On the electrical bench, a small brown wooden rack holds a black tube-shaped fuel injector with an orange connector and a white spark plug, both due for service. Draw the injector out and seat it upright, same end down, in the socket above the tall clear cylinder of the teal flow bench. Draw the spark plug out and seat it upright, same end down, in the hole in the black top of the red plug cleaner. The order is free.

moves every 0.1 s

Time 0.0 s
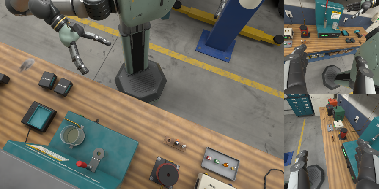C573 R458661338568556453447494416126t500425645i523574647m500574647r477574647e363671409 L565656398438557446427483566126t500576645i523426647m500426647r477426647e645674475

R500499501 L500499501
Ri500503499r500503499
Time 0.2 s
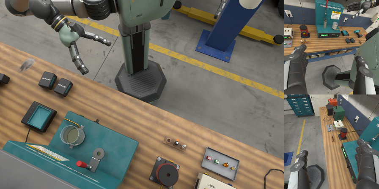C573 R458661338568556453447494416126t500425645i523574647m500574647r477574647e363671409 L565656398438557446427483566126t500576645i523426647m500426647r477426647e645673475

Ri500511495r500511495
Ri500517491r500517491 L499500502
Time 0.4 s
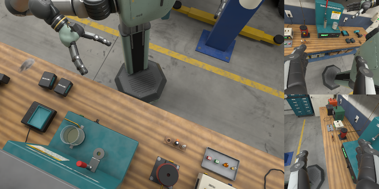C573 R458661338568556453447494416126t500425645i523577646m500574647r477577646e363671409 L565656398438557446427483566126t500576645i523426647m500426647r477426647e645673475

Ri500521487r500521487
Ri500517489r500517489
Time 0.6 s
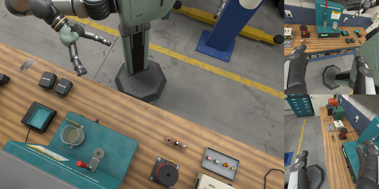C573 R458661338568556453447494416126t500425645i523592637m500574647r477592637e363671409 L565656398438557446427483566126t500576645i523426647m500426647r477426647e645674475

Ri500512492r500512492
Ri500507494r500507494
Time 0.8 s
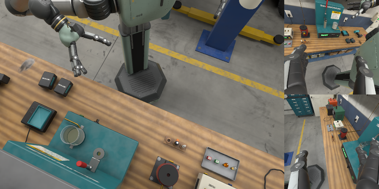C573 R458661338568556453447494416126t500424645i523600632m500574647r477600632e363670409 L565656398438557446427483566126t500576645i523426647m500426647r477426647e645674475

Ri500504496r500504496
hold
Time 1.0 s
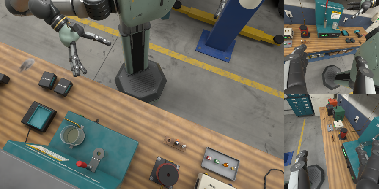C573 R458661338568556453447494416126t500424645i523601630m500574647r477601630e363670409 L565656398438557446427483566126t500576645i523426647m500426647r477426647e645674475

R498503500500500498500t500504500m500496500
R495508496500500494500t500507500m500493500
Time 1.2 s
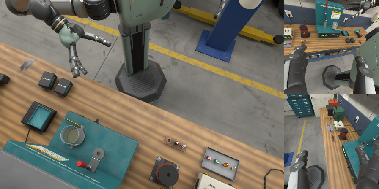C573 R457662337570554453447496416126t500426645i523602629m500571647r477602629e363671410 L565656398438557446427483566126t500576645i523426647m500426647r477426647e645674475

R492513492501499490500t500510500m500490500
R489518489502499486500t500511500m500490500
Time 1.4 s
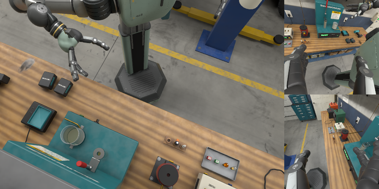C573 R456666335574549454447501415115t500432645i523602629m500565647r477602629e363674416 L565656398438557446427483566126t500576645i523426647m500426647r477426647e645674475

R489523486503500484500t500510500m500490500
R492528484503500483500t500508500m500489500
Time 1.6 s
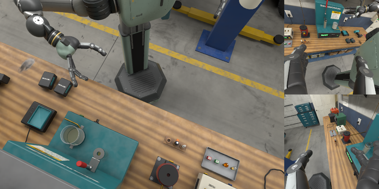C573 R453671331580541456448510415103t500438646i523603629m500559647r477603629e364679423 L565656398438557446427483566126t500576645i523426647m500426647r477426647e645674475

R497531482505501483500t500506499m500489499
R502532481507502483500t500506499m500489499e503517506
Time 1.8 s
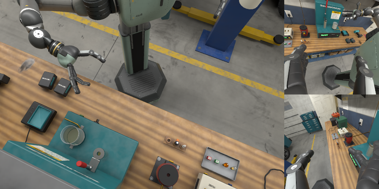C573 R453678327584532456449520416093t500442645i523603629m500552647r477603629e365682426 L565656398438557446427483566126t500576645i523426647m500426647r477426647e645673475

R511534481508502484500t500506500m500490500
R519538479509503486500t500507500m500489500
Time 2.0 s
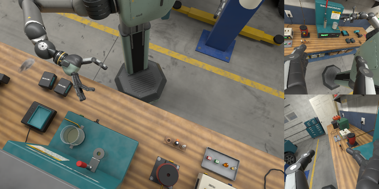C573 R456685323587524457451531419084t500445645i523603629m500546646r477603629e365685425 L565656398438557446427483566126t500576645i523426647m500426647r477426647e645674475

R527539480511505489500t500508500m500489500
R533537483512505493500t500509500m500488500e497499470
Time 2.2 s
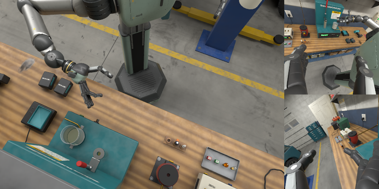C573 R462694318587522456451542424073t500449645i523603629m500539646r477603629e364686421 L565656398438557446427483566126t500576645i523426647m500426647r477426647e645674475

R538533485511505497500t500509499m500488500e498497461
R541530486511506500500t500509500m500495500e500491453
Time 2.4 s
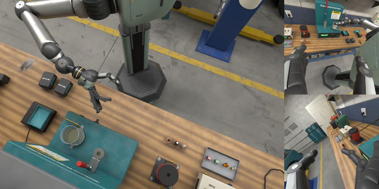C573 R471701314586524455449549429062t500454645i523603629m500533647r477603629e364685412 L565656398438557446427483566126t500576645i523426647m500426647r477426647e645673475

R543528487511507503500t500509500m500495500e503488447
R545527488510507505500t500509500m500497500
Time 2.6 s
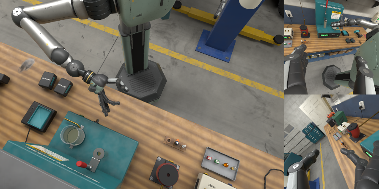C573 R480708311583530453444553436056t500458645i523603629m500531647r477603629e364683401 L565656398438557446427483566126t500576645i523426647m500426647r477426647e645674475

R545526488509507507500t500510500
R545526489509507508500t500501500
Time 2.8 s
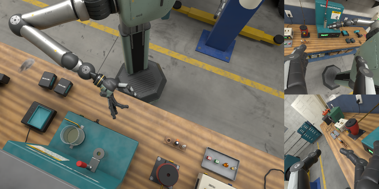C573 R490714308579537451439554443049t500463645i523603629m500529647r477603629e367679387 L565656398438557446427483566126t500576645i523426647m500426647r477426647e645674475

R545524488509508510500t500507499i500499501m500488497r500499501
R545524488509508511500t500502500i500500501m500499500r500500501
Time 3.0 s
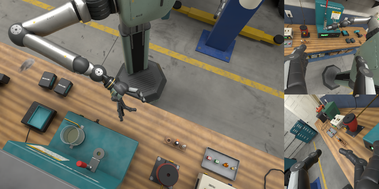C573 R499719305573546449432553450043t500465645i523602629m500525645r477602629e373674371 L565656398438557446427483566126t500576645i523426647m500426647r477426647e645674475

R546524488508508512500t500505500
R546525487507509513500t500503500m500500501e566472430
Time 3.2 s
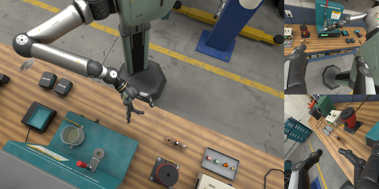C573 R509726302566555449425550458043t500467645i523603629m500527646r477603629e385669355 L565656398438557446427483566126t500576645i523426647m500426647r477426647e645674475

R544525485506510514500t500503500m500503501
R543525484505510515500
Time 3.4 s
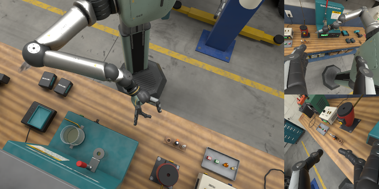C573 R519732298556564447417544465041t500468645i523603629m500526647r477603629e401663341 L565656398438557446427483566126t500576645i523426647m500426647r477426647e645674475

R542525485504510515500
R542526484503510515500
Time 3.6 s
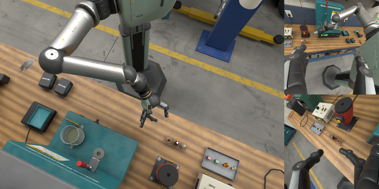C573 R528738294544571445410535473042t500469645i523602629m500528647r477602629e419659332 L565656398438557446427483566126t500576645i523426647m500426647r477426647e645673475

R540528483501510516500
R537530482499510516500
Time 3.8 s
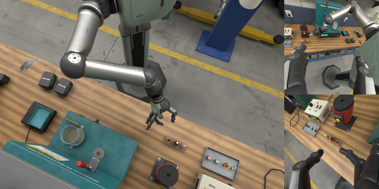C573 R537744290532576443405524479042t500469645i523602629m500528647r477602629e439658327 L565656398438557446427483566126t500576645i523426647m500426647r477426647e645673475

R535532481497511515500
R531534481494510514500
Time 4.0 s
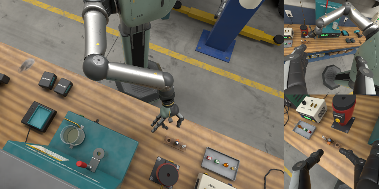C573 R544752285519577439402514486042t500469645i523602629m500528647r477602629e459661327 L565656398438557446427483566126t500576645i523426647m500426647r477426647e645673475

R525535483492507512500
R519535484491504510500
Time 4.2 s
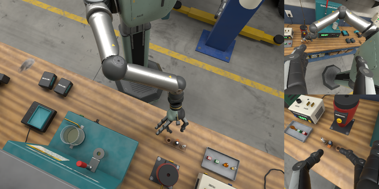C573 R550759281510574433401504490042t500469645i523602629m500528647r477602629e475666329 L566656398438557446427483566126t500576645i523426647m500426647r477426647e645673475

R511530486493502506500 L497499501
R504523491
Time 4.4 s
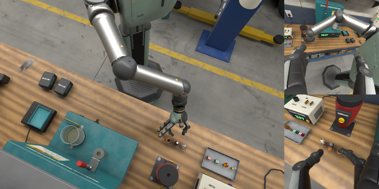C573 R553765279506571430400500491042t500469645i523602629m500528647r477602629e484672332 L566656398438557446427483566126t500576645i523426647m500426647r477426647e645673475

R499513495499500500500
R498505498
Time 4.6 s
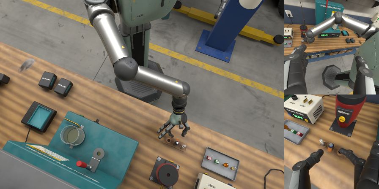C573 R552768278506571430400500491042t500469645i523602629m500528647r477602629e485675333 L565656398438557446427483566126t500576645i523426647m500426647r477426647e645673475

hold
hold
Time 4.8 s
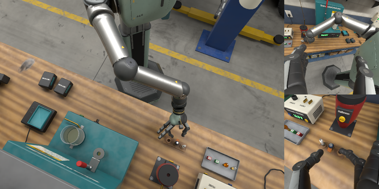C573 R552768277506571430400500491042t500469645i523602629m500528647r477602629e485675333 L565656398438557446427483566126t500576645i523426647m500426647r477426647e645673475

hold
hold
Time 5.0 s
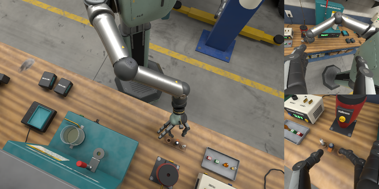C573 R553768278506571430400500491042t500469645i523602629m500528647r477602629e485675333 L565656398438556446427483566126t500576645i523426647m500426647r477426647e645674475

hold
R496499501
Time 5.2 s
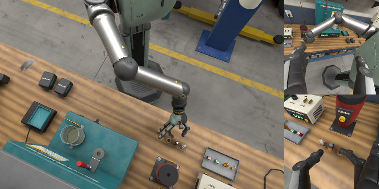C573 R552768278506571430400500491042t500469645i523602629m500528647r477602629e485675333 L565656398438556446427483566126t500576645i523426647m500426647r477426647e645674475

hold
hold
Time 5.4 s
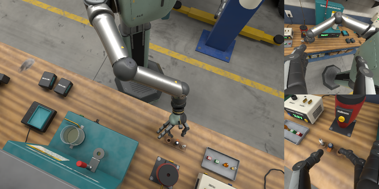C573 R552768278506571430400500491042t500469645i523602629m500528647r477602629e484675332 L565656398438557446427483566126t500576645i523426647m500426647r477426647e645673475

hold
R501508497t500502500m500498500
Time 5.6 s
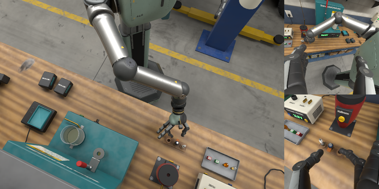C573 R552768277506571430400500491042t500469645i523602629m500528647r477602629e484675332 L565656398438557446427483566126t500576645i523426647m500426647r477426647e645674475

R502518493m500497499
R502523490t500507499i500498501m500489498r500498501
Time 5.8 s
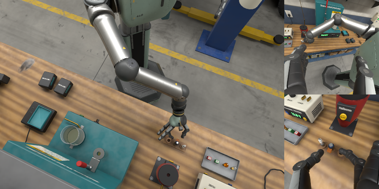C573 R553773275506571430400500491039t500470645i523602629m500527646r477602629e486678333 L565656398438556446427483566126t500576645i523426647m500426647r477426647e645674475

R501524488t500502500i500500499m500499500r500500499
R501520490t500504499i500499500m500494499r500499500
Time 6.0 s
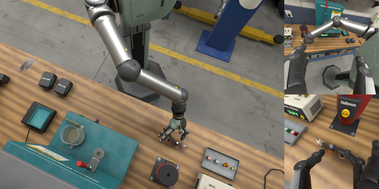C573 R553778272506571430400500491033t500473645i523601630m500523646r477601630e488682334 L565656398438557446427483566126t500576645i523426647m500426647r477426647e645673475

R500516492t500500501i500502499m500504501r500502499
R500513494i500501500r500501500
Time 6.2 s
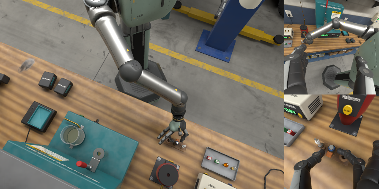C573 R554781271506571430400500491031t500473644i523602629m500522646r477602629e489685335 L565656398438557446427483566126t500576645i523426647m500426647r477426647e645673475

R499510494i500501500r500501500
R498506497t500499500
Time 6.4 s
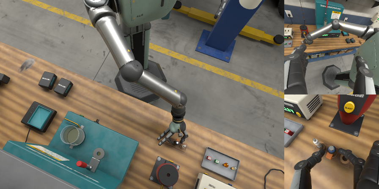C573 R554784269506571430400500491035t500473645i523603629m500525647r477603629e490687336 L565656398438557446427483566126t500576645i523426647m500426647r477426647e645673475

hold
hold
hold
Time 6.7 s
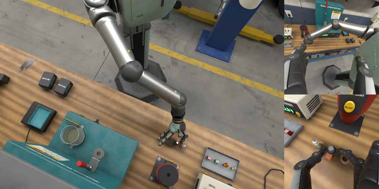C573 R554784269506571430400500491036t500472645i523602630m500526647r477602630e490687336 L565656398438557446427483566126t500576645i523426647m500426647r477426647e645674475

Rt500502500m500498500
Rt500506500m500495500
Rt500509500
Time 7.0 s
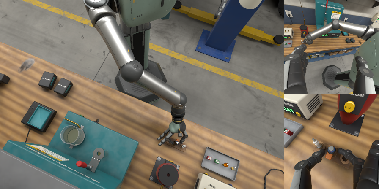C573 R554784269506571430400500491031t500475645i523602630m500523647r477602630e490687336 L565656398438556446427483566126t500576645i523426647m500426647r477426647e645674475

Rt500505500m500495500
Rt500505500m500495500
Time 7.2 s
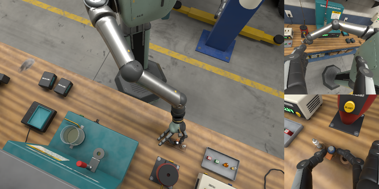C573 R554784269506571430400500491024t500479645i523602630m500520647r477602630e490687336 L565656398438556446427483566126t500576645i523426647m500426647r477426647e645674475

Rt500504500m500495500
Rt500504499m500496499
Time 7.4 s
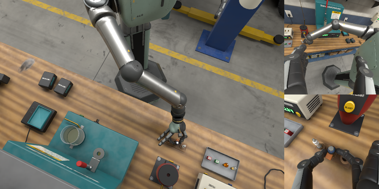C573 R554784269506571430400500491021t500480645i523602630m500518647r477602630e490687336 L565656398438556446427483566126t500576645i523426647m500426647r477426647e645674475

Rt500510496i500498502m500486494r500498501
Rt500516493i500495504m500477489r500495504
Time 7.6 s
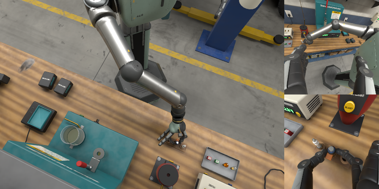C573 R554784269506571430400500491018t500482644i523601631m500517646r477600632e490687336 L565656398438556446427483566126t500576645i523426647m500426647r477426647e645674475

Rt500515494i500492507m500478490r500492506
Rm500479492r500494505
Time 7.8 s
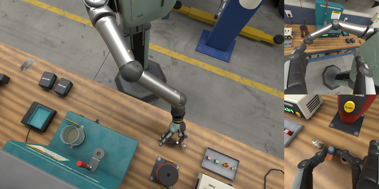C573 R554784269506571430400500491017t500482644i523598634m500517646r477594636e490687336 L565656398438556446427483566126t500576645i523426647m500426647r477426647e645674475

Ri500494505m500479491r500496503
Ri500493505r500498501
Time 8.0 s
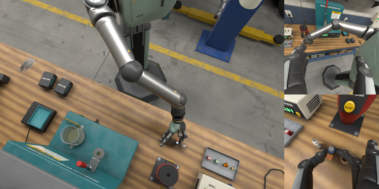C573 R554784269506571430400500491017t500482644i523594637m500517646r477590639e490687336 L565656398438556446427483566126t500576645i523426647m500426647r477426647e645674475

R499498500t500513495i500495503
R499492500m500480491
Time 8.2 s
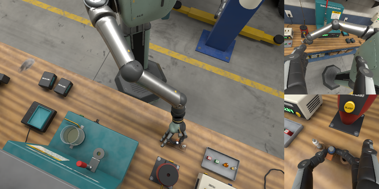C573 R554784269506571430400500491017t500482644i523587641m500517646r477586642e490687336 L565656398438556446427483566126t500576645i523426647m500426647r477426647e645674475

R499485501
R497481501
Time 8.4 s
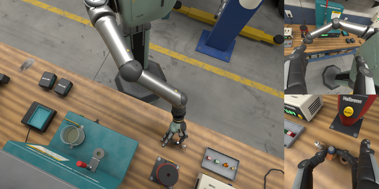C573 R554780269506571430400500491017t500482644i523585643m500517646r477585643e489685336 L565656398438556446427483566126t500576645i523426647m500426647r477426647e645674475

R496480501
R492475501500501500500
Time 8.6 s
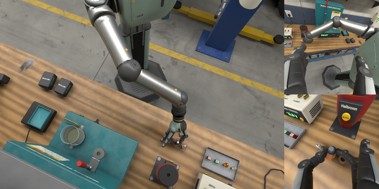C573 R553776269506571430400500491017t500482644i523584643m500517646r477584643e488682334 L565656398438556446427483566126t500576645i523426647m500426647r477426647e645674475

R486469502
R475464503
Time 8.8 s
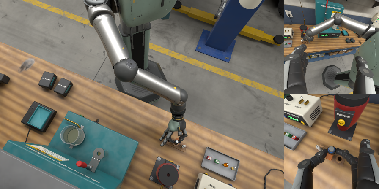C573 R550769270506571430400500492017t500482644i523584643m500517646r477584643e485677333 L565656398438556446427483566126t500576645i523426647m500426647r477426647e645674475

R467461504e470467487
R461461504499501500500
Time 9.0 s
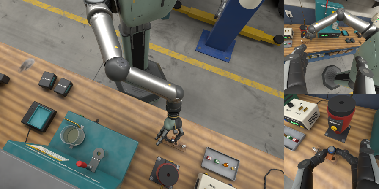C573 R542760271506571430400500492017t500482644i523584643m500517646r477584643e477670330 L565656398438556446427483566126t500576645i523426647m500426647r477426647e645674475

R459464504
R458465504
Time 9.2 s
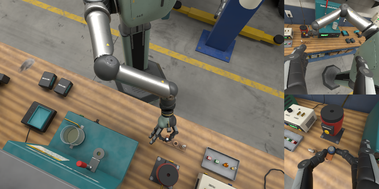C573 R533753271506570429400500492017t500482644i523584643m500517646r477584643e468663328 L565656398438556446427483566126t500576645i523426647m500426647r477426647e645674475

R457466503
R456469503
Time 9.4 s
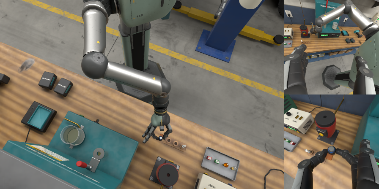C573 R524746272506570429400500492017t500482644i523584643m500517646r477584643e459657327 L565656398438556446427483566126t500576645i523426647m500426647r477426647e645674475

R455469503
R455470503500501500500
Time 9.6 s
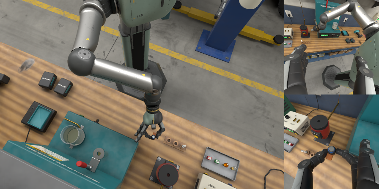C573 R515739273505570429400500493017t500482644i523584643m500517646r477584643e448653328 L565656398438556446427483566126t500576645i523426647m500426647r477426647e645674474

R455471503
R454471502500502500500e456484511
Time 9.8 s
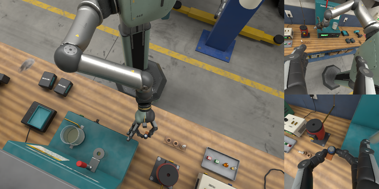C573 R505733273505570429400500493017t500482644i523584643m500517646r477584643e438649330 L565656398438556446427483566126t500576645i523426647m500426647r477426647e645674474

R453471501e457486514
R453472501501502500500
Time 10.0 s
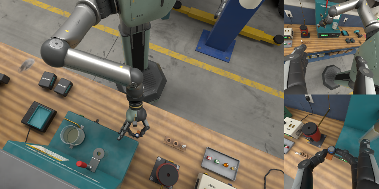C573 R495727273504570429400500495017t500482644i523584643m500517646r477584643e428646333 L565656398438556446427483566126t500576645i523426647m500426647r477426647e645674474

R453474500501502500500
R453474499500503500500
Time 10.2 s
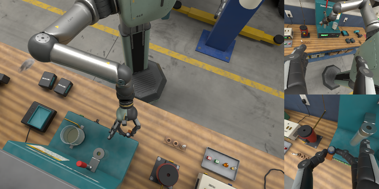C573 R485721273503571429400501496017t500482644i523584643m500517646r477584643e417645337 L565656398438556446427483566126t500576645i523426647m500426647r477426647e645674474

R454475498500503501500
R454476496501503501500
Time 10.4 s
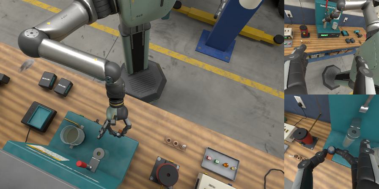C573 R475716272501571429400500499017t500482644i523584643m500517646r477584643e408645342 L565656398438556446427483566126t500576645i523426647m500426647r477426647e645674474

R454478494501503500500e466504522
R457481490500504500500e472505519
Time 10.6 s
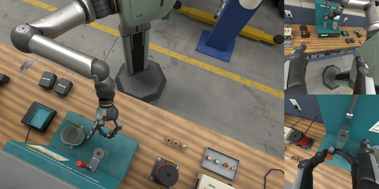C573 R464711270499571430400500501017t500482644i523584643m500517646r477584643e399646347 L565656398438557446427483566126t500576645i523426647m500426647r477426647e645674474

R463484487500504500500e480506514
R473490486e488506508
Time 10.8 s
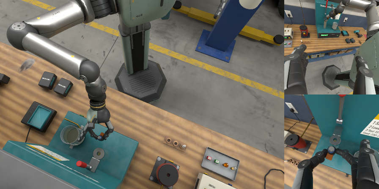C573 R457708267498571430400500504017t500482644i523584643m500517646r477584643e395648350 L565656398438557446427483566126t500576645i523426647m500426647r477426647e645674474

R483496488500502500500e495503503
R492499493
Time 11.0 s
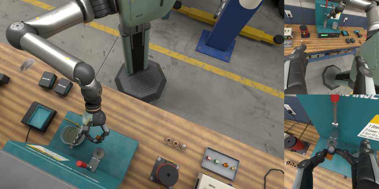C573 R454708264497571430400500505017t500482644i523584643m500517646r477584643e393649351 L565656398438557446427483566126t500576645i523426647m500426647r477426647e645674474

hold
hold
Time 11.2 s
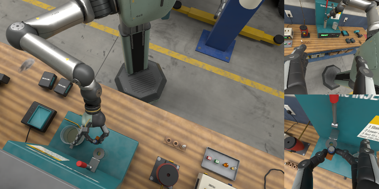C573 R454708264497571430400500505017t500482644i523584643m500517646r477584643e393649351 L565656398438557446427483566126t500576645i523426647m500426647r477426647e645674474

hold
hold
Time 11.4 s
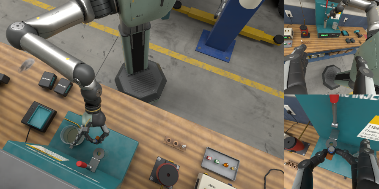C573 R454708264497571430400500505017t500482644i523584643m500517646r477584643e393649351 L565656398438557446427483566126t500576645i523426647m500426647r477426647e645674474

hold
R500499502
R501499502
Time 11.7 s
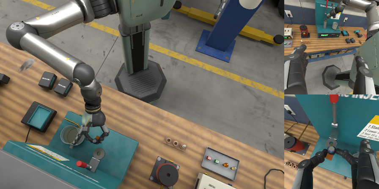C573 R454708264497571430400500505017t500482644i523584643m500517646r477584643e393649351 L565656398438557446427483566126t500576645i523426647m500426647r477426647e645674474

hold
hold
hold
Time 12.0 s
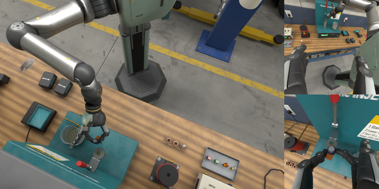C573 R454708264497571430400500505017t500482644i523584643m500517646r477584643e393649351 L565656398438557446427483566126t500576645i523426647m500426647r477426647e645674474

R500501494
R500503485500500501500
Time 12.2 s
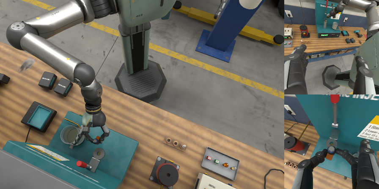C573 R454708263497571430400500505017t500482644i523584643m500517646r477584643e394649351 L565656398438557446427483566126t500576645i523426647m500426647r477426647e645674474

R500505479
R500507478500500501500
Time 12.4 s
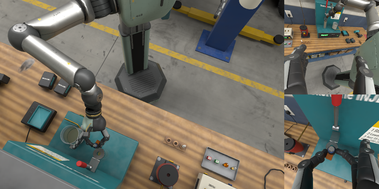C573 R454709260496571430400499505017t500482644i523584643m500517646r477584643e396648349 L565656398438557446427483566126t500576645i523426647m500426647r477426647e645674474

R500508482
R499506489500500500500
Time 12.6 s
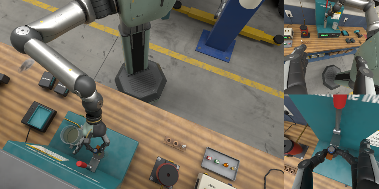C573 R454712254495571430400498505017t500482644i523584643m500517646r477584643e398649347 L565656398438557446427483566126t500576645i523426647m500426647r477426647e645674474

R499502495
R499500500
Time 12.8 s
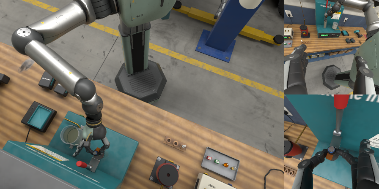C573 R454712252495572430400498505017t500482644i523584643m500517646r477584643e399649346 L565656398438557446427483566126t500576645i523426647m500426647r477426647e645674474

R499499502
hold
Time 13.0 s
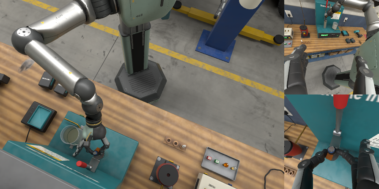C573 R454712252495571430400498505017t500482644i523584643m500517646r477584643e399649346 L565656398438557446427483566126t500576645i523426647m500426647r477426647e645674474

R500499501
R500501501
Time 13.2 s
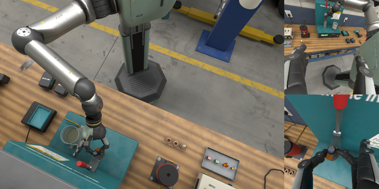C573 R454713252495571430400499505017t500482644i523584643m500517646r477584643e399649346 L565656398438557446427483566126t500576645i523426647m500426647r477426647e645674474

R499503501
R499505502
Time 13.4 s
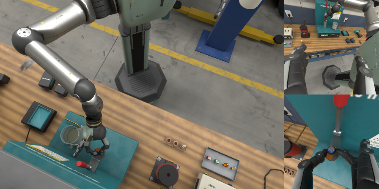C573 R454714252495571430400498505017t500482644i523584643m500517646r477584643e399649346 L565656398438557446427483566126t500576645i523426647m500426647r477426647e645674474

R499506502
R499507501
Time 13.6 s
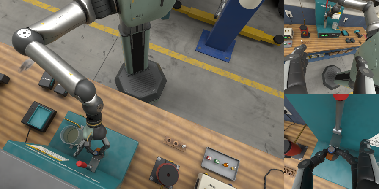C573 R454715252495572430400498505017t500482644i523584643m500517646r477584643e398650346 L565656398438557446427483566126t500576645i523426647m500426647r477426647e645674474

R500507501
R500507501
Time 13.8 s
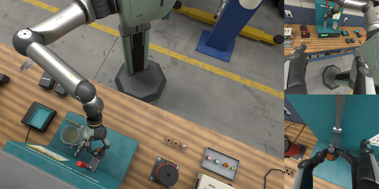C573 R454717252495571430400499505017t500482644i523584643m500517646r477584643e398651346 L565656398438557446427483566126t500576645i523426647m500426647r477426647e645674474

R500507502
R499504502
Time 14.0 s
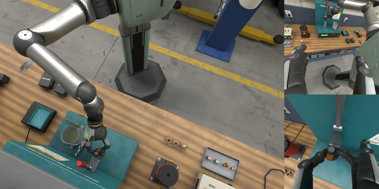C573 R454719252495571430400498505017t500482644i523584643m500517646r477584643e398652346 L565656398438557446427483566126t500576645i523426647m500426647r477426647e645674474

hold
hold
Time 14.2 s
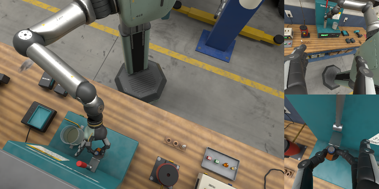C573 R454719252495571430400498505017t500482644i523584643m500517646r477584643e398652346 L565656398438557446427483566126t500576645i523426647m500426647r477426647e645674474

hold
Rt500506498i500502499m500490496r500502499
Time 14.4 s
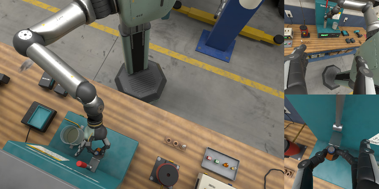C573 R454719252495571430400498505017t500482644i523584643m500517646r477584643e398652346 L565656398438557446427483566126t500576645i523426647m500426647r477426647e645674474

R500500501t500500501i500501500m500499500r500501500
Rt500499500m500501500
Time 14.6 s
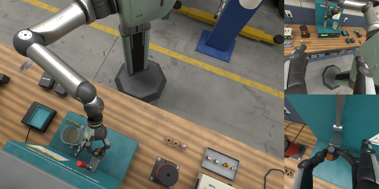C573 R454719252495571430400499505019t500481645i523585643m500518646r477585643e398652346 L565656398438557446427483566126t500576645i523426647m500426647r477426647e645674474

hold
Rt500499499i500499500m500500499r500499500
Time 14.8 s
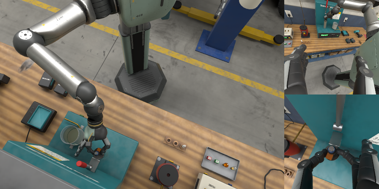C573 R454719252495571430400498505021t500481644i523584643m500519646r477584643e398652346 L565656398438557446427483566126t500576645i523426647m500426647r477426647e645674474

Rt500499500i500501500m500501500r500501500
Rt500495500i500502499m500504500r500502499
Rt500495500i500504498m500504500r500504498
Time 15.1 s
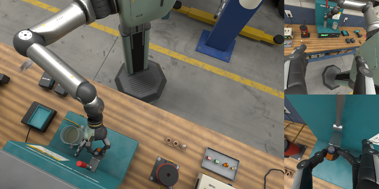C573 R454719252495572430400498505023t500480644i523585642m500520646r477585642e398652346 L565656398438557446427483566126t500576645i523426647m500426647r477426647e645674474

Rt500496500i500504498r500504498
Ri500508494r500508494
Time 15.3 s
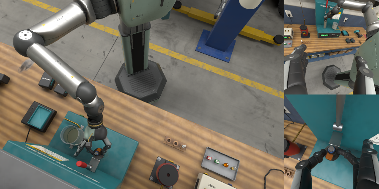C573 R454719252495571430400498505029t500476644i523588641m500523646r477588641e398652346 L565656398438557446427483566126t500576645i523426647m500426647r477426647e645674474

Ri500510493r500510493
Rt500499500i500508494r500507495
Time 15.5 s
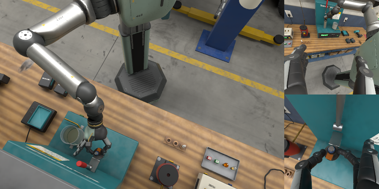C573 R454719252495571430400498505030t500476644i523592638m500523646r477592638e398652346 L565656398438557446427483566126t500576645i523426647m500426647r477426647e645674474

Ri500512490m500501501r500512490
Ri500509493r500508493
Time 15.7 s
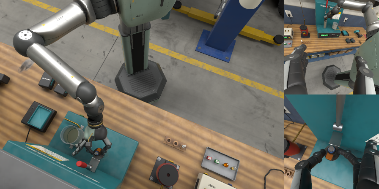C573 R454719252495571430400498505031t500475644i523596635m500524646r477596635e398652346 L565656398438557446427483566126t500576645i523426647m500426647r477426647e645674474

Rr500507494
R500494502t500495500i500506495m500504500
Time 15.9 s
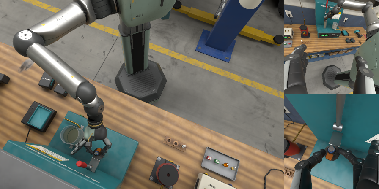C573 R454719252495572430400498505031t500475645i523600631m500524647r477598633e398652346 L565656398438557446427483566126t500576645i523426647m500426647r477426647e645674474

R500486503t500494501m500505500
R500479508r500504496e500490504
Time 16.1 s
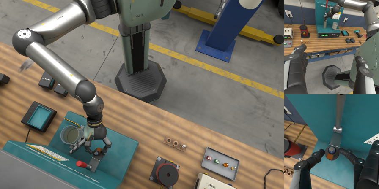C573 R454715253495571430400499505038t500472645i523603629m500527647r477600631e398651346 L565656398438557446427483566126t500576645i523426647m500426647r477426647e645674474

R500476515t500497500
R506476524500499500500r500503497
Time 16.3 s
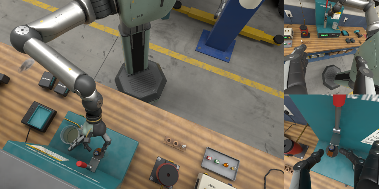C573 R455710256496571430400499505041t500470645i523603629m500529647r477600632e397649348 L565656398438557446427483566126t500576645i523426647m500426647r477426647e645674475

R515483532r500504496
R527492533500496500500r500504496
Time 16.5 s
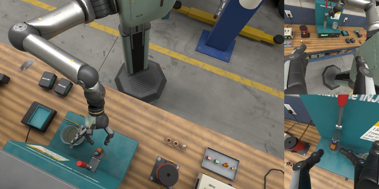C573 R459707264497571430400499503042t500470645i523603629m500529647r477600632e397647349 L565656398438557446427483566126t500576645i523426647m500426647r477426647e645674475

R541500528500491500500
R549508521500489500500e520491488
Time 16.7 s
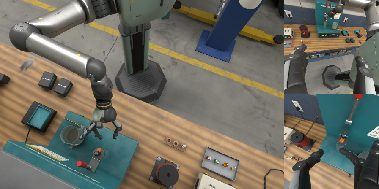C573 R469708269503571430400499495042t500470645i523603629m500529647r477600632e399646348 L565656398438557446427483566126t500576645i523426647m500426647r477426647e645674475

R551512515500490500500e525491485
R552514511500490500500e530493483
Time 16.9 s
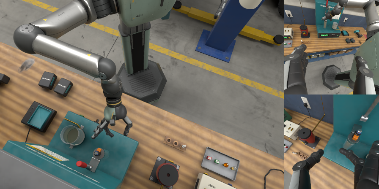C573 R480711272507571430401499488042t500470645i523603629m500529647r477600632e404643345 L565656398438557446427483566126t500576645i523426647m500426647r477426647e645674475

R552516508500491499500
R551517506499491499500
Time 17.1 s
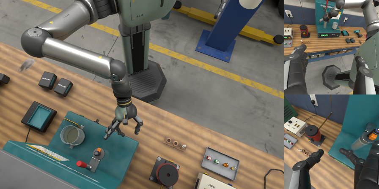C573 R492715273512571431402499482042t500470645i523603629m500529647r477600632e412643341 L565656398438557446427483566126t500576645i523426647m500426647r477426647e645674475

R550518504499491499500
R550519502499492499500
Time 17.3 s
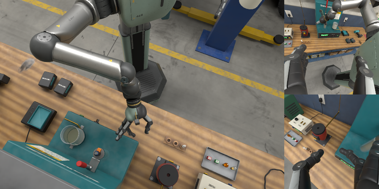C573 R503719274517570431403499475042t500470645i523603629m500529647r477600632e419643337 L565656398438557446427483566126t500576645i523426647m500426647r477426647e645674475

R549521501499492499500e539506485
R548523501499492499500
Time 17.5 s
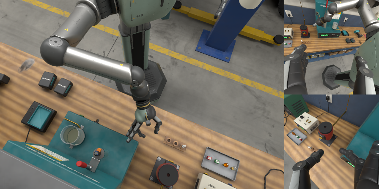C573 R515724274521570432405500470042t500470645i523603629m500529647r477600632e428645333 L565656398438557446427483566126t500576645i523426647m500426647r477426647e645674475

R548524500499492499500
R546525499499492499500
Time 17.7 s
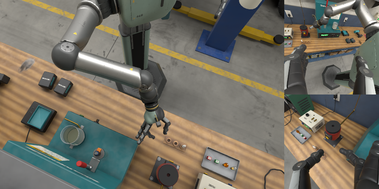C573 R525729273525570433407500464042t500470645i523603629m500529647r477600632e436647330 L565656398438557446427483566126t500576645i523426647m500426647r477426647e645673475

R544527499499492499500
R543530498499491499500
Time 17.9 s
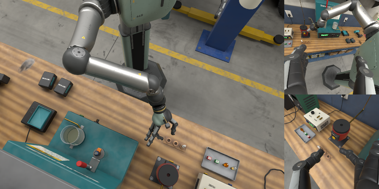C573 R536736273530569434409500459042t500470645i523603629m500529647r477600632e444651328 L565656398438557446427483566126t500576645i523426647m500426647r477426647e645673475

R541532497498491499500
R538535497498491499500e532523496
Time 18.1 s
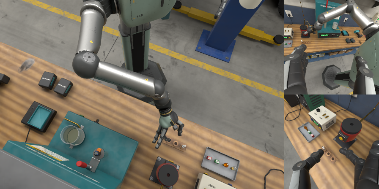C573 R545743272534568435412499453042t500470645i523603629m500529647r477600632e451656327 L565656398438557446427483566126t500576645i523426647m500426647r477426647e645673475

R536539497499490499500
R529540497499490498500
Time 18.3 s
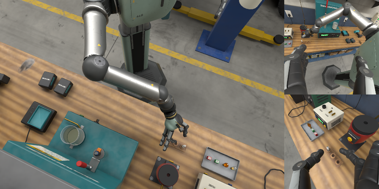C573 R553752272539568438416500446042t500470645i523603629m500529647r477600632e458662327 L565656398438557446427483566126t500576645i523426647m500426647r477426647e645674475

R521542498498490498500
R512537498498491499500
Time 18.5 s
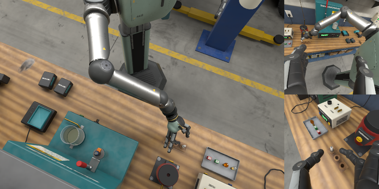C573 R558762271544567440420500441042t500470645i523603629m500529647r477600632e462668326 L565656398438557446427483566126t500576645i523426647m500426647r477426647e645674475

R505528499499494499500
R500515500500496499500
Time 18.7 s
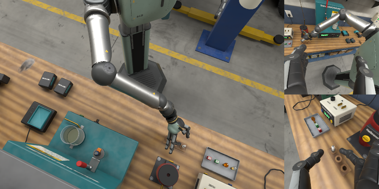C573 R559767271546567441422500438042t500470645i523603629m500529647r477600632e464672326 L565656398438557446427483566126t500576645i523426647m500426647r477426647e645673475

R498506500500498499500
R498500500
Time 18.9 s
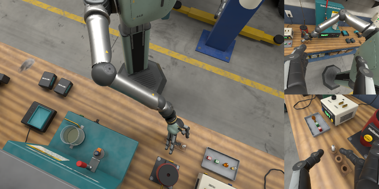C573 R559768271547566442423500437042t500470645i523603629m500529647r477600632e464673326 L565656398438557446427483566126t500576645i523426647m500426647r477426647e645674475

hold
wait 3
R497498500
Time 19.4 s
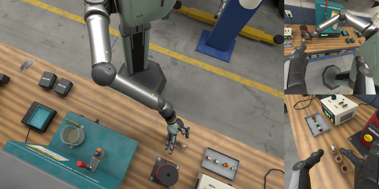C573 R559768271547566442422500437042t500470645i523603629m500529647r477600632e464674326 L565656398438556446427483566126t500576645i523426647m500426647r477426647e645674475

hold
R498499500
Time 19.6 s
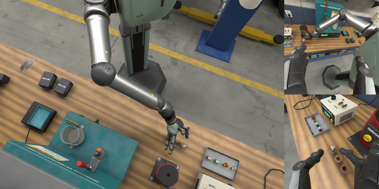C573 R559768271547566442422500437042t500470645i523603629m500529647r477600632e463673326 L565656398438556446427483566126t500576645i523426647m500426647r477426647e645674475

hold
hold
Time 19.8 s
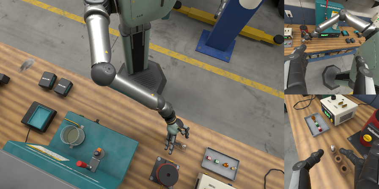C573 R559768271547566442422500437042t500470645i523603629m500529647r477600632e463674326 L565656398438557446427483566126t500576645i523426647m500426647r477426647e645674475

R501507497t500501500m500498500r500503497
R503515493t500505500m500495500
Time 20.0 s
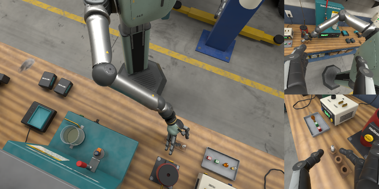C573 R559770270547566442423500437041t500470645i523603629m500528647r477599632e464675326 L565656398438556446427483566126t500576645i523426647m500426647r477426647e645674475

R504520491
R505520491t500505500m500495500
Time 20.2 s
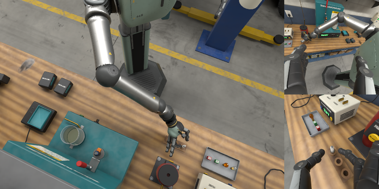C573 R561775267547566442423500437034t500473645i523603629m500525647r477599632e467678327 L565656398438557446427483566126t500576645i523426647m500426647r477426647e645674475

R504518493t500502500m500499500
R503514494t500505499i500499501m500491498r500503497
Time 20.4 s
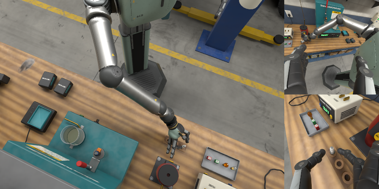C573 R562779266547566442423500437032t500474645i523603629m500523647r477599632e469682328 L565656398438557446427483566126t500576645i523426647m500426647r477426647e645674475

R502511495t500501500i500500499m500498500r500504497
R502510497t500502500m500497499
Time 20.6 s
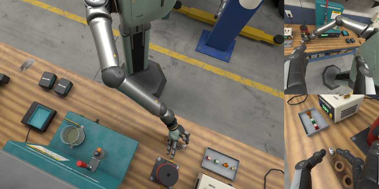C573 R563781264547566442423500437026t500476644i523601630m500520646r477600632e471685329 L565656398438557446427483566126t500576645i523426647m500426647r477426647e645674475

R501505498t500506498i500499501m500491497r500502498
Rt500501500i500504496m500502500r500502498
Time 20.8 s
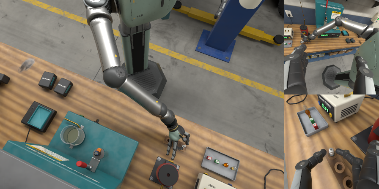C573 R563782264547566442422500437021t500478644i523599632m500516645r477601630e472686329 L565656398438557446427483566126t500576645i523426647m500426647r477426647e645674475

R499499501i500504496m500503501
Rt500498501i500503497
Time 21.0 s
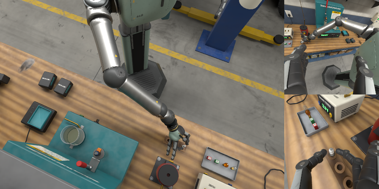C573 R563782264547566442422500437024t500478644i523600631m500520646r477602629e472686329 L565656398438557446427483566126t500576645i523426647m500426647r477426647e645674475

Rt500500501i500502498m500500501
Rt500503501m500496501
Rt500504500
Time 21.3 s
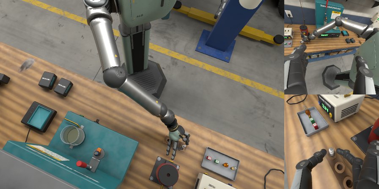C573 R563782264547566442422500437024t500478645i523600632m500519647r477602629e472686329 L565656398438556446427483566126t500576645i523426647m500426647r477426647e645674475

Rt500505500m500495500
Rt500505500m500494500
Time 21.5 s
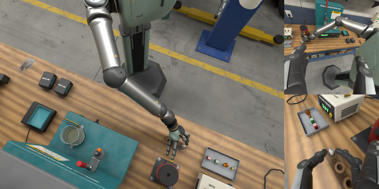C573 R563782264547566442422500437019t500480645i523600632m500517647r477602629e472686329 L565656398438556446427483566126t500576645i523426647m500426647r477426647e645674475

Rt500505500m500494499
Rt500505500m500495500
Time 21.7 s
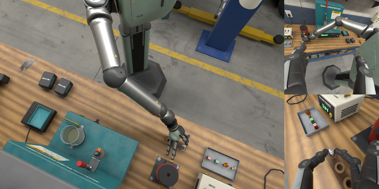C573 R563782264547566442422500437013t500483645i523600632m500513647r477602629e472686329 L565656398438556446427483566126t500576645i523426647m500426647r477426647e645674475

Rt500505500
Rt500503499m500494498
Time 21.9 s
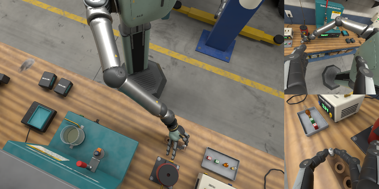C573 R563782264547566442422500437009t500485645i523600632m500512647r477602629e472686329 L565656398438556446427483566126t500576645i523426647m500426647r477426647e645674475

Rt500508496i500499500m500484492r500495504
Rt500512494i500496503m500478488r500494505
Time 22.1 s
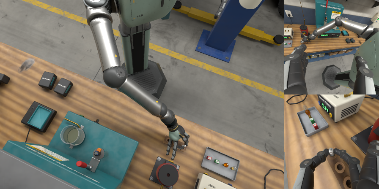C573 R563782264547566442422500437007t500486645i523599632m500511646r477602630e472686329 L565656398438556446427483566126t500576645i523426647m500426647r477426647e645674475

Rt500511495i500494505m500482491r500494505
Rt500512495i500495504m500482492r500494505
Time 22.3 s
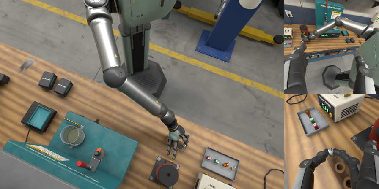C573 R563782264547566442422500437006t500486644i523593637m500510646r477598633e472686329 L565656398438556446427483566126t500576645i523426647m500426647r477426647e645674475

Rt500513494i500497502m500480490r500494505
Rt500514494i500497502r500493505
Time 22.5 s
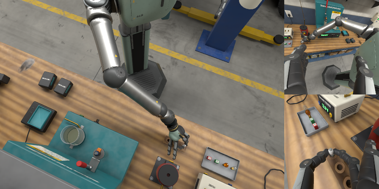C573 R563782264547566442422500437006t500486644i523591638m500510646r477595636e472686329 L565656398438556446427483566126t500576645i523426647m500426647r477426647e645674475

R499498501t500513494r500493504
R499493501i500497502r500495504
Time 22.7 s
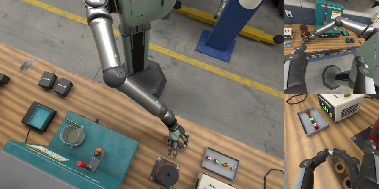C573 R563782264547566442422500437006t500486644i523590639m500510646r477590639e472686329 L565656398438556446427483566126t500576645i523426647m500426647r477426647e645674475

R499486501r500494504
R498483500r500493504
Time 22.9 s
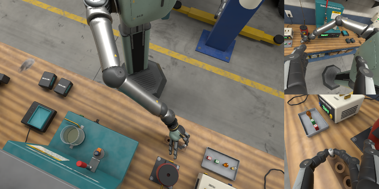C573 R563780264548566442423500437006t500486644i523588641m500510646r477588641e472684329 L565656398438556446427483566126t500576645i523426647m500426647r477426647e645674475

R497481500500501500500r500497502
R495477500500502500500
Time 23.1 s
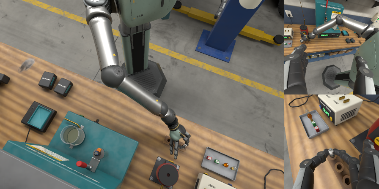C573 R563776264547566442422500437006t500486644i523587641m500510646r477583643e471682328 L565656398438556446427483566126t500576645i523426647m500426647r477426647e645674475

R493471498500504500500r500499500
R487465496500505500500r500500499
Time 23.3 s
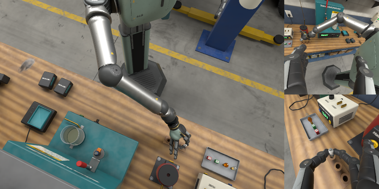C573 R562770264546566440421500439006t500486644i523587641m500510646r477584643e469678327 L565656398438556446427483566126t500576645i523426647m500426647r477426647e645674475

R480459494500506500500
R475458491500506500500r500498501
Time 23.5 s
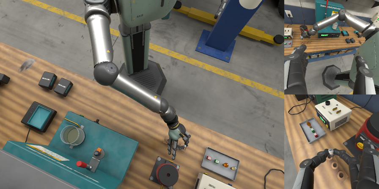C573 R558761262543566438418500443006t500486644i523587641m500510646r477583643e465672327 L565656398438556446427483566126t500576645i523426647m500426647r477426647e645674475

R472459489500506500500r500495502
R470462486500505500500
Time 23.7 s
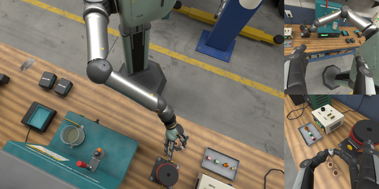C573 R552752260540566436415500447006t500486644i523587641m500510646r477582643e459666326 L565656398438556446427483566126t500576645i523426647m500426647r477426647e645674475

R469465483500505500500
R468468480500505500500
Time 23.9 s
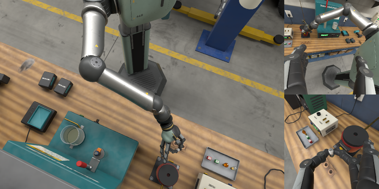C573 R545745256538566435414500450006t500486644i523587641m500510646r477578645e454661326 L565656398438556446427483566126t500576645i523426647m500426647r477426647e645674475

R468472477500505500500
R470479474500505500500
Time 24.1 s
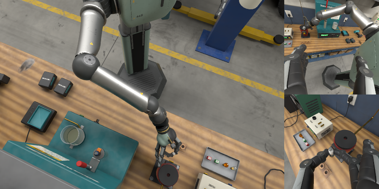C573 R539739251536566434412500453006t500486644i523587641m500510646r477578645e449658327 L565656398438556446427483566126t500576645i523426647m500426647r477426647e645674475

R474486474500505500500
R482493478500504500500
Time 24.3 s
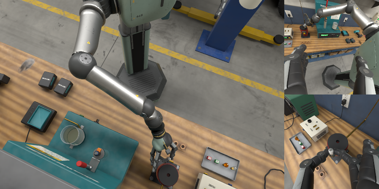C573 R533736245533566432410500456006t500486644i523587641m500510646r477578645e447657327 L565656398438556446427483566126t500576645i523426647m500426647r477426647e645674475

R489498484500503500500
R495500493
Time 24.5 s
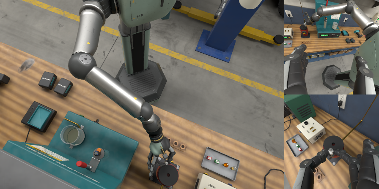C573 R531735241531566432409500458006t500486644i523587641m500510646r477578645e448658327 L565656398438557446427483566126t500576645i523426647m500426647r477426647e645674475

hold
hold
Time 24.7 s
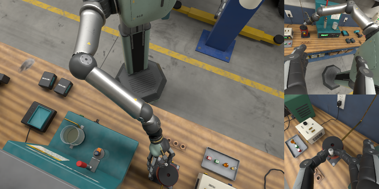C573 R530736240531566432409500459006t500486644i523587641m500510646r477578645e448658327 L565656398438557446427483566126t500576645i523426647m500426647r477426647e645674475

hold
hold
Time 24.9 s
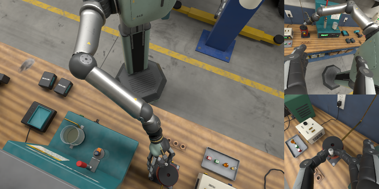C573 R530735240531566432409500459006t500486644i523587641m500510646r477578645e448658327 L565656398438557446427483566126t500576645i523426647m500426647r477426647e645674475

hold
R502502492
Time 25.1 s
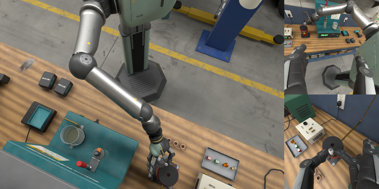C573 R530735240531566432409500459006t500486644i523587641m500510646r477578645e448658327 L565656398438557446427483566126t500576645i523426647m500426647r477426647e645674475

R505504483
R507506477
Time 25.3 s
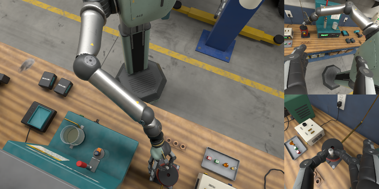C573 R532737235531566432409500459006t500486644i523587641m500510646r477578645e451660326 L565656398438557446427483566126t500576645i523426647m500426647r477426647e645674475

R507508476
R507508480
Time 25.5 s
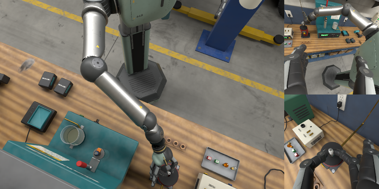C573 R534739230531566432409500459006t500486644i523587641m500510646r477578645e456663326 L565656398438557446427483566126t500576645i523426647m500426647r477426647e645674475

R504507487
R501504494
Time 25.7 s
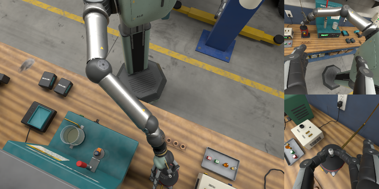C573 R535741227531566432409500459006t500486644i523587641m500510646r477578645e460666326 L565656398438557446427483566126t500576645i523426647m500426647r477426647e645674475

hold
hold
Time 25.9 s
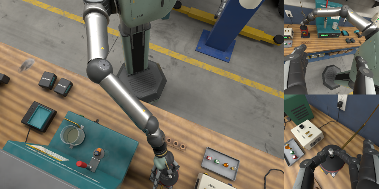C573 R535741227531566432409500459006t500486644i523587641m500510646r477578645e461666326 L565656398438556446427483566126t500576645i523426647m500426647r477426647e645674475

hold
R498500502
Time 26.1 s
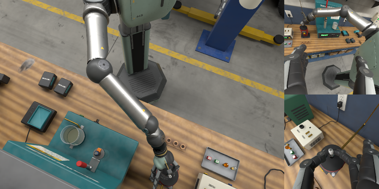C573 R535741227531566432409500459006t500486644i523587641m500510646r477578645e461666326 L565656398438557446427483566126t500576645i523426647m500426647r477426647e645674475

R499502502501501499500
R499505501
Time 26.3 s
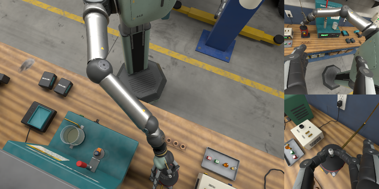C573 R535742227531566432409501459006t500486644i523587641m500510646r477578645e461667326 L565656398438557446427483566126t500576645i523426647m500426647r477426647e645674475

R499507501500500500500
R498508502
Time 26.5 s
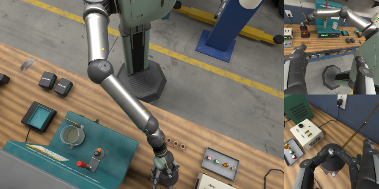C573 R535744227531566432409501459006t500486644i523587641m500510646r477578645e461668326 L565656398438557446427483566126t500576645i523426647m500426647r477426647e645674475

R498507501
R498507501
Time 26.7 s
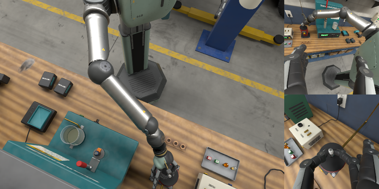C573 R535745227531566432409501459006t500486644i523587641m500510646r477578645e462669326 L565656398438557446427483566126t500576645i523426647m500426647r477426647e645674475

R498507501
hold
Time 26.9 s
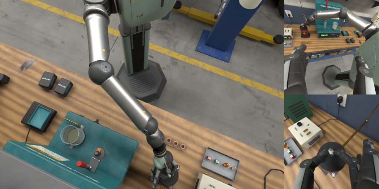C573 R535747227531566432409501459006t500486644i523587641m500510646r477578645e462670326 L565656398438557446427483566126t500576645i523426647m500426647r477426647e645674475

R499500501
hold
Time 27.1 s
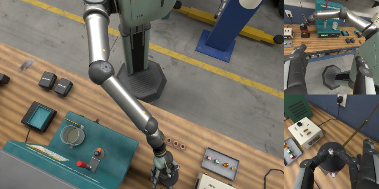C573 R535747227531566432409501459006t500487644i523587641m500510646r477578645e462670326 L565656398438557446427483566126t500576645i523426647m500426647r477426647e645674475

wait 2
Rt500510496m500485493
Rt500503499m500495498
Rt500499500m500501500
hold
Rt500499500
R498500501t500499500m500500499
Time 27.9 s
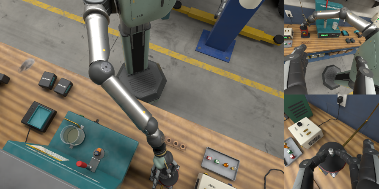C573 R535747227531566432409501459010t500485644i523587641m500512646r477578645e462670326 L565656398438556446427483566126t500576645i523426647m500426647r477426647e645674475

Rt500497500m500502500
Rt500496500m500504500
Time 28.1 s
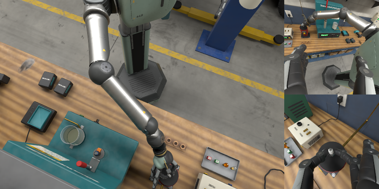C573 R535747227531566432409501459011t500484645i523587641m500512646r477578645e462670326 L565656398438557446427483566126t500576645i523426647m500426647r477426647e645674475

hold
Ri500506496m500504500r500510495
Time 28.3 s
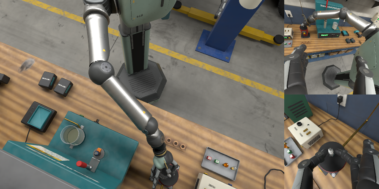C573 R535747227531566432409501459016t500482645i523587641m500515646r477578645e462670326 L565656398438557446427483566126t500576645i523426647m500426647r477426647e645674475

Ri500511492r500514492
Ri500511492r500514492
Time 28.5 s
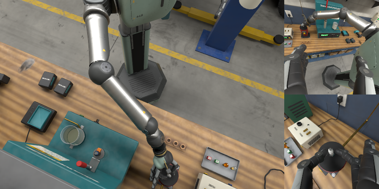C573 R535747227531566432409501459018t500481645i523592638m500516646r477585641e462670326 L565656398438557446427483566126t500576645i523426647m500426647r477426647e645674475

Ri500508493m500502500r500513492
Rr500510493
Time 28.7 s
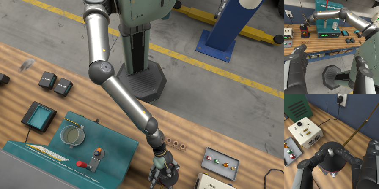C573 R535747227531566432409501459019t500481645i523598634m500517646r477594636e462670326 L565656398438557446427483566126t500576645i523426647m500426647r477426647e645674475

Ri500504496m500501501r500508493
R498497501t500497501i500507494m500503501
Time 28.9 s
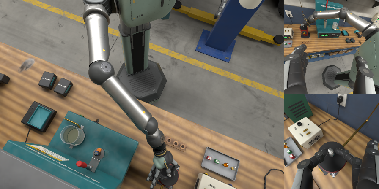C573 R535747227531566432409501459020t500481645i523596635m500518646r477598633e462670326 L565656398438557446427483566126t500576645i523426647m500426647r477426647e645674475

R498491502t500494500m500506500
R498485504t500490500m500509500
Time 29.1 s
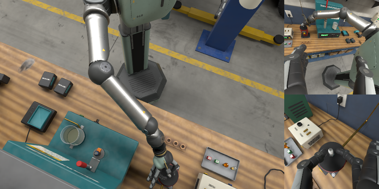C573 R535746227531566432409501459024t500479645i523601631m500520647r477598634e461669326 L565656398438557446427483566126t500576645i523426647m500426647r477426647e645674475

R496481507t500491500i500502498m500509500
R494479511t500493500r500504496
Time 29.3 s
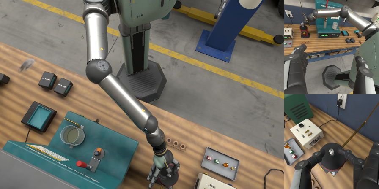C573 R535742228531566432409501459035t500473645i523603629m500526647r477597634e459666326 L565656398438556446427483566126t500576645i523426647m500426647r477426647e645674475

R492478519
R489479528e476477502
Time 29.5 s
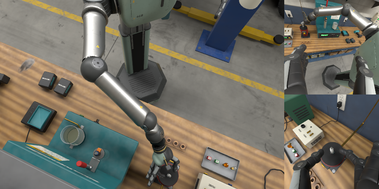C573 R533737232531566432409501459041t500470645i523602629m500529647r477597634e455662326 L565656398438556446427483566126t500576645i523426647m500426647r477426647e645674475

R490482537e475478503
R492484542r500504497e477481504
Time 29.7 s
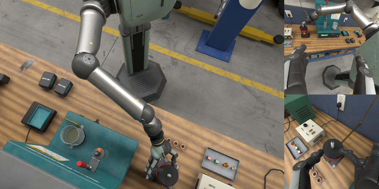C573 R531733240531566432409501459042t500469645i523603629m500529647r477597634e449656327 L565656398438556446427483566126t500576645i523426647m500426647r477426647e645674474

R495486540e480485505
R496488535e486488504
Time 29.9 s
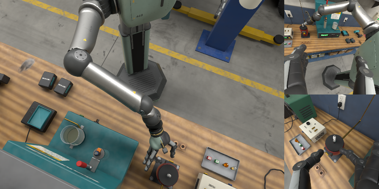C573 R530730249531566432409501459042t500469645i523603629m500529647r477598633e444653328 L565656398438557446427483566126t500576645i523426647m500426647r477426647e645674474

R497492526r500504496e491492503
R498494518e495495502
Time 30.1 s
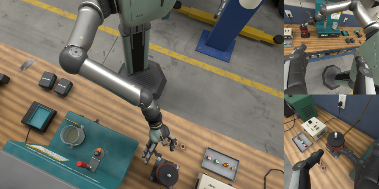C573 R530728255531566432409501459042t500469645i523603629m500529647r477600632e441651329 L565656398438556446427483566126t500576645i523426647m500426647r477426647e645674474

R498497509r500504497e498498501
Re501500500
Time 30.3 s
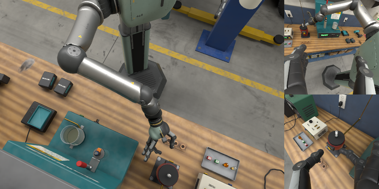C573 R530727257531566432409501459042t500469645i523603629m500529647r477599632e440650329 L565656398438557446427483566126t500576645i523426647m500426647r477426647e645674475

hold
Rr500501499
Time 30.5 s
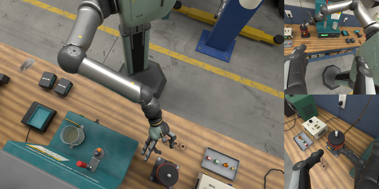C573 R530728257531566432409501459042t500469645i523603629m500529647r477602629e440650329 L565656398438557446427483566126t500576645i523426647m500426647r477426647e645674475

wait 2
R499499502
hold
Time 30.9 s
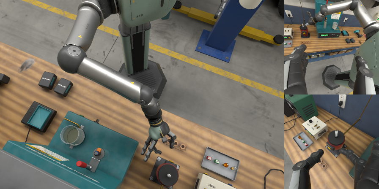C573 R530728257531566432409501459042t500469645i523603629m500529647r477602629e440650329 L565656398438557446427483566126t500576645i523426647m500426647r477426647e645674475

hold
hold
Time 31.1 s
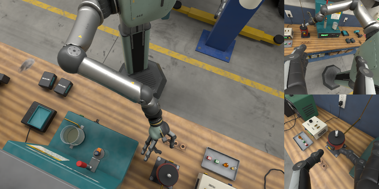C573 R530728257531566432409501459042t500469645i523603629m500529647r477602629e440650329 L565656398438557446427483566126t500576645i523426647m500426647r477426647e645674475

hold
hold
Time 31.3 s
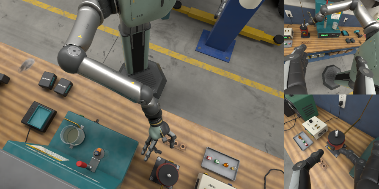C573 R530728257531566432409501459042t500469645i523603629m500529647r477602629e440650329 L565656398438557446427483566126t500576645i523426647m500426647r477426647e645674475

hold
hold
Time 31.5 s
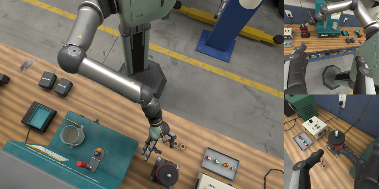C573 R530728257531566432409501459042t500469645i523603629m500529647r477602629e440650329 L565656398438557446427483566126t500576645i523426647m500426647r477426647e645674475

hold
hold
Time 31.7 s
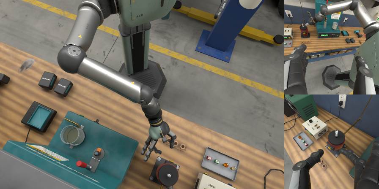C573 R530728257531566432409501459042t500469645i523603629m500529647r477602629e440650329 L565656398438557446427483566126t500576645i523426647m500426647r477426647e645674475

done
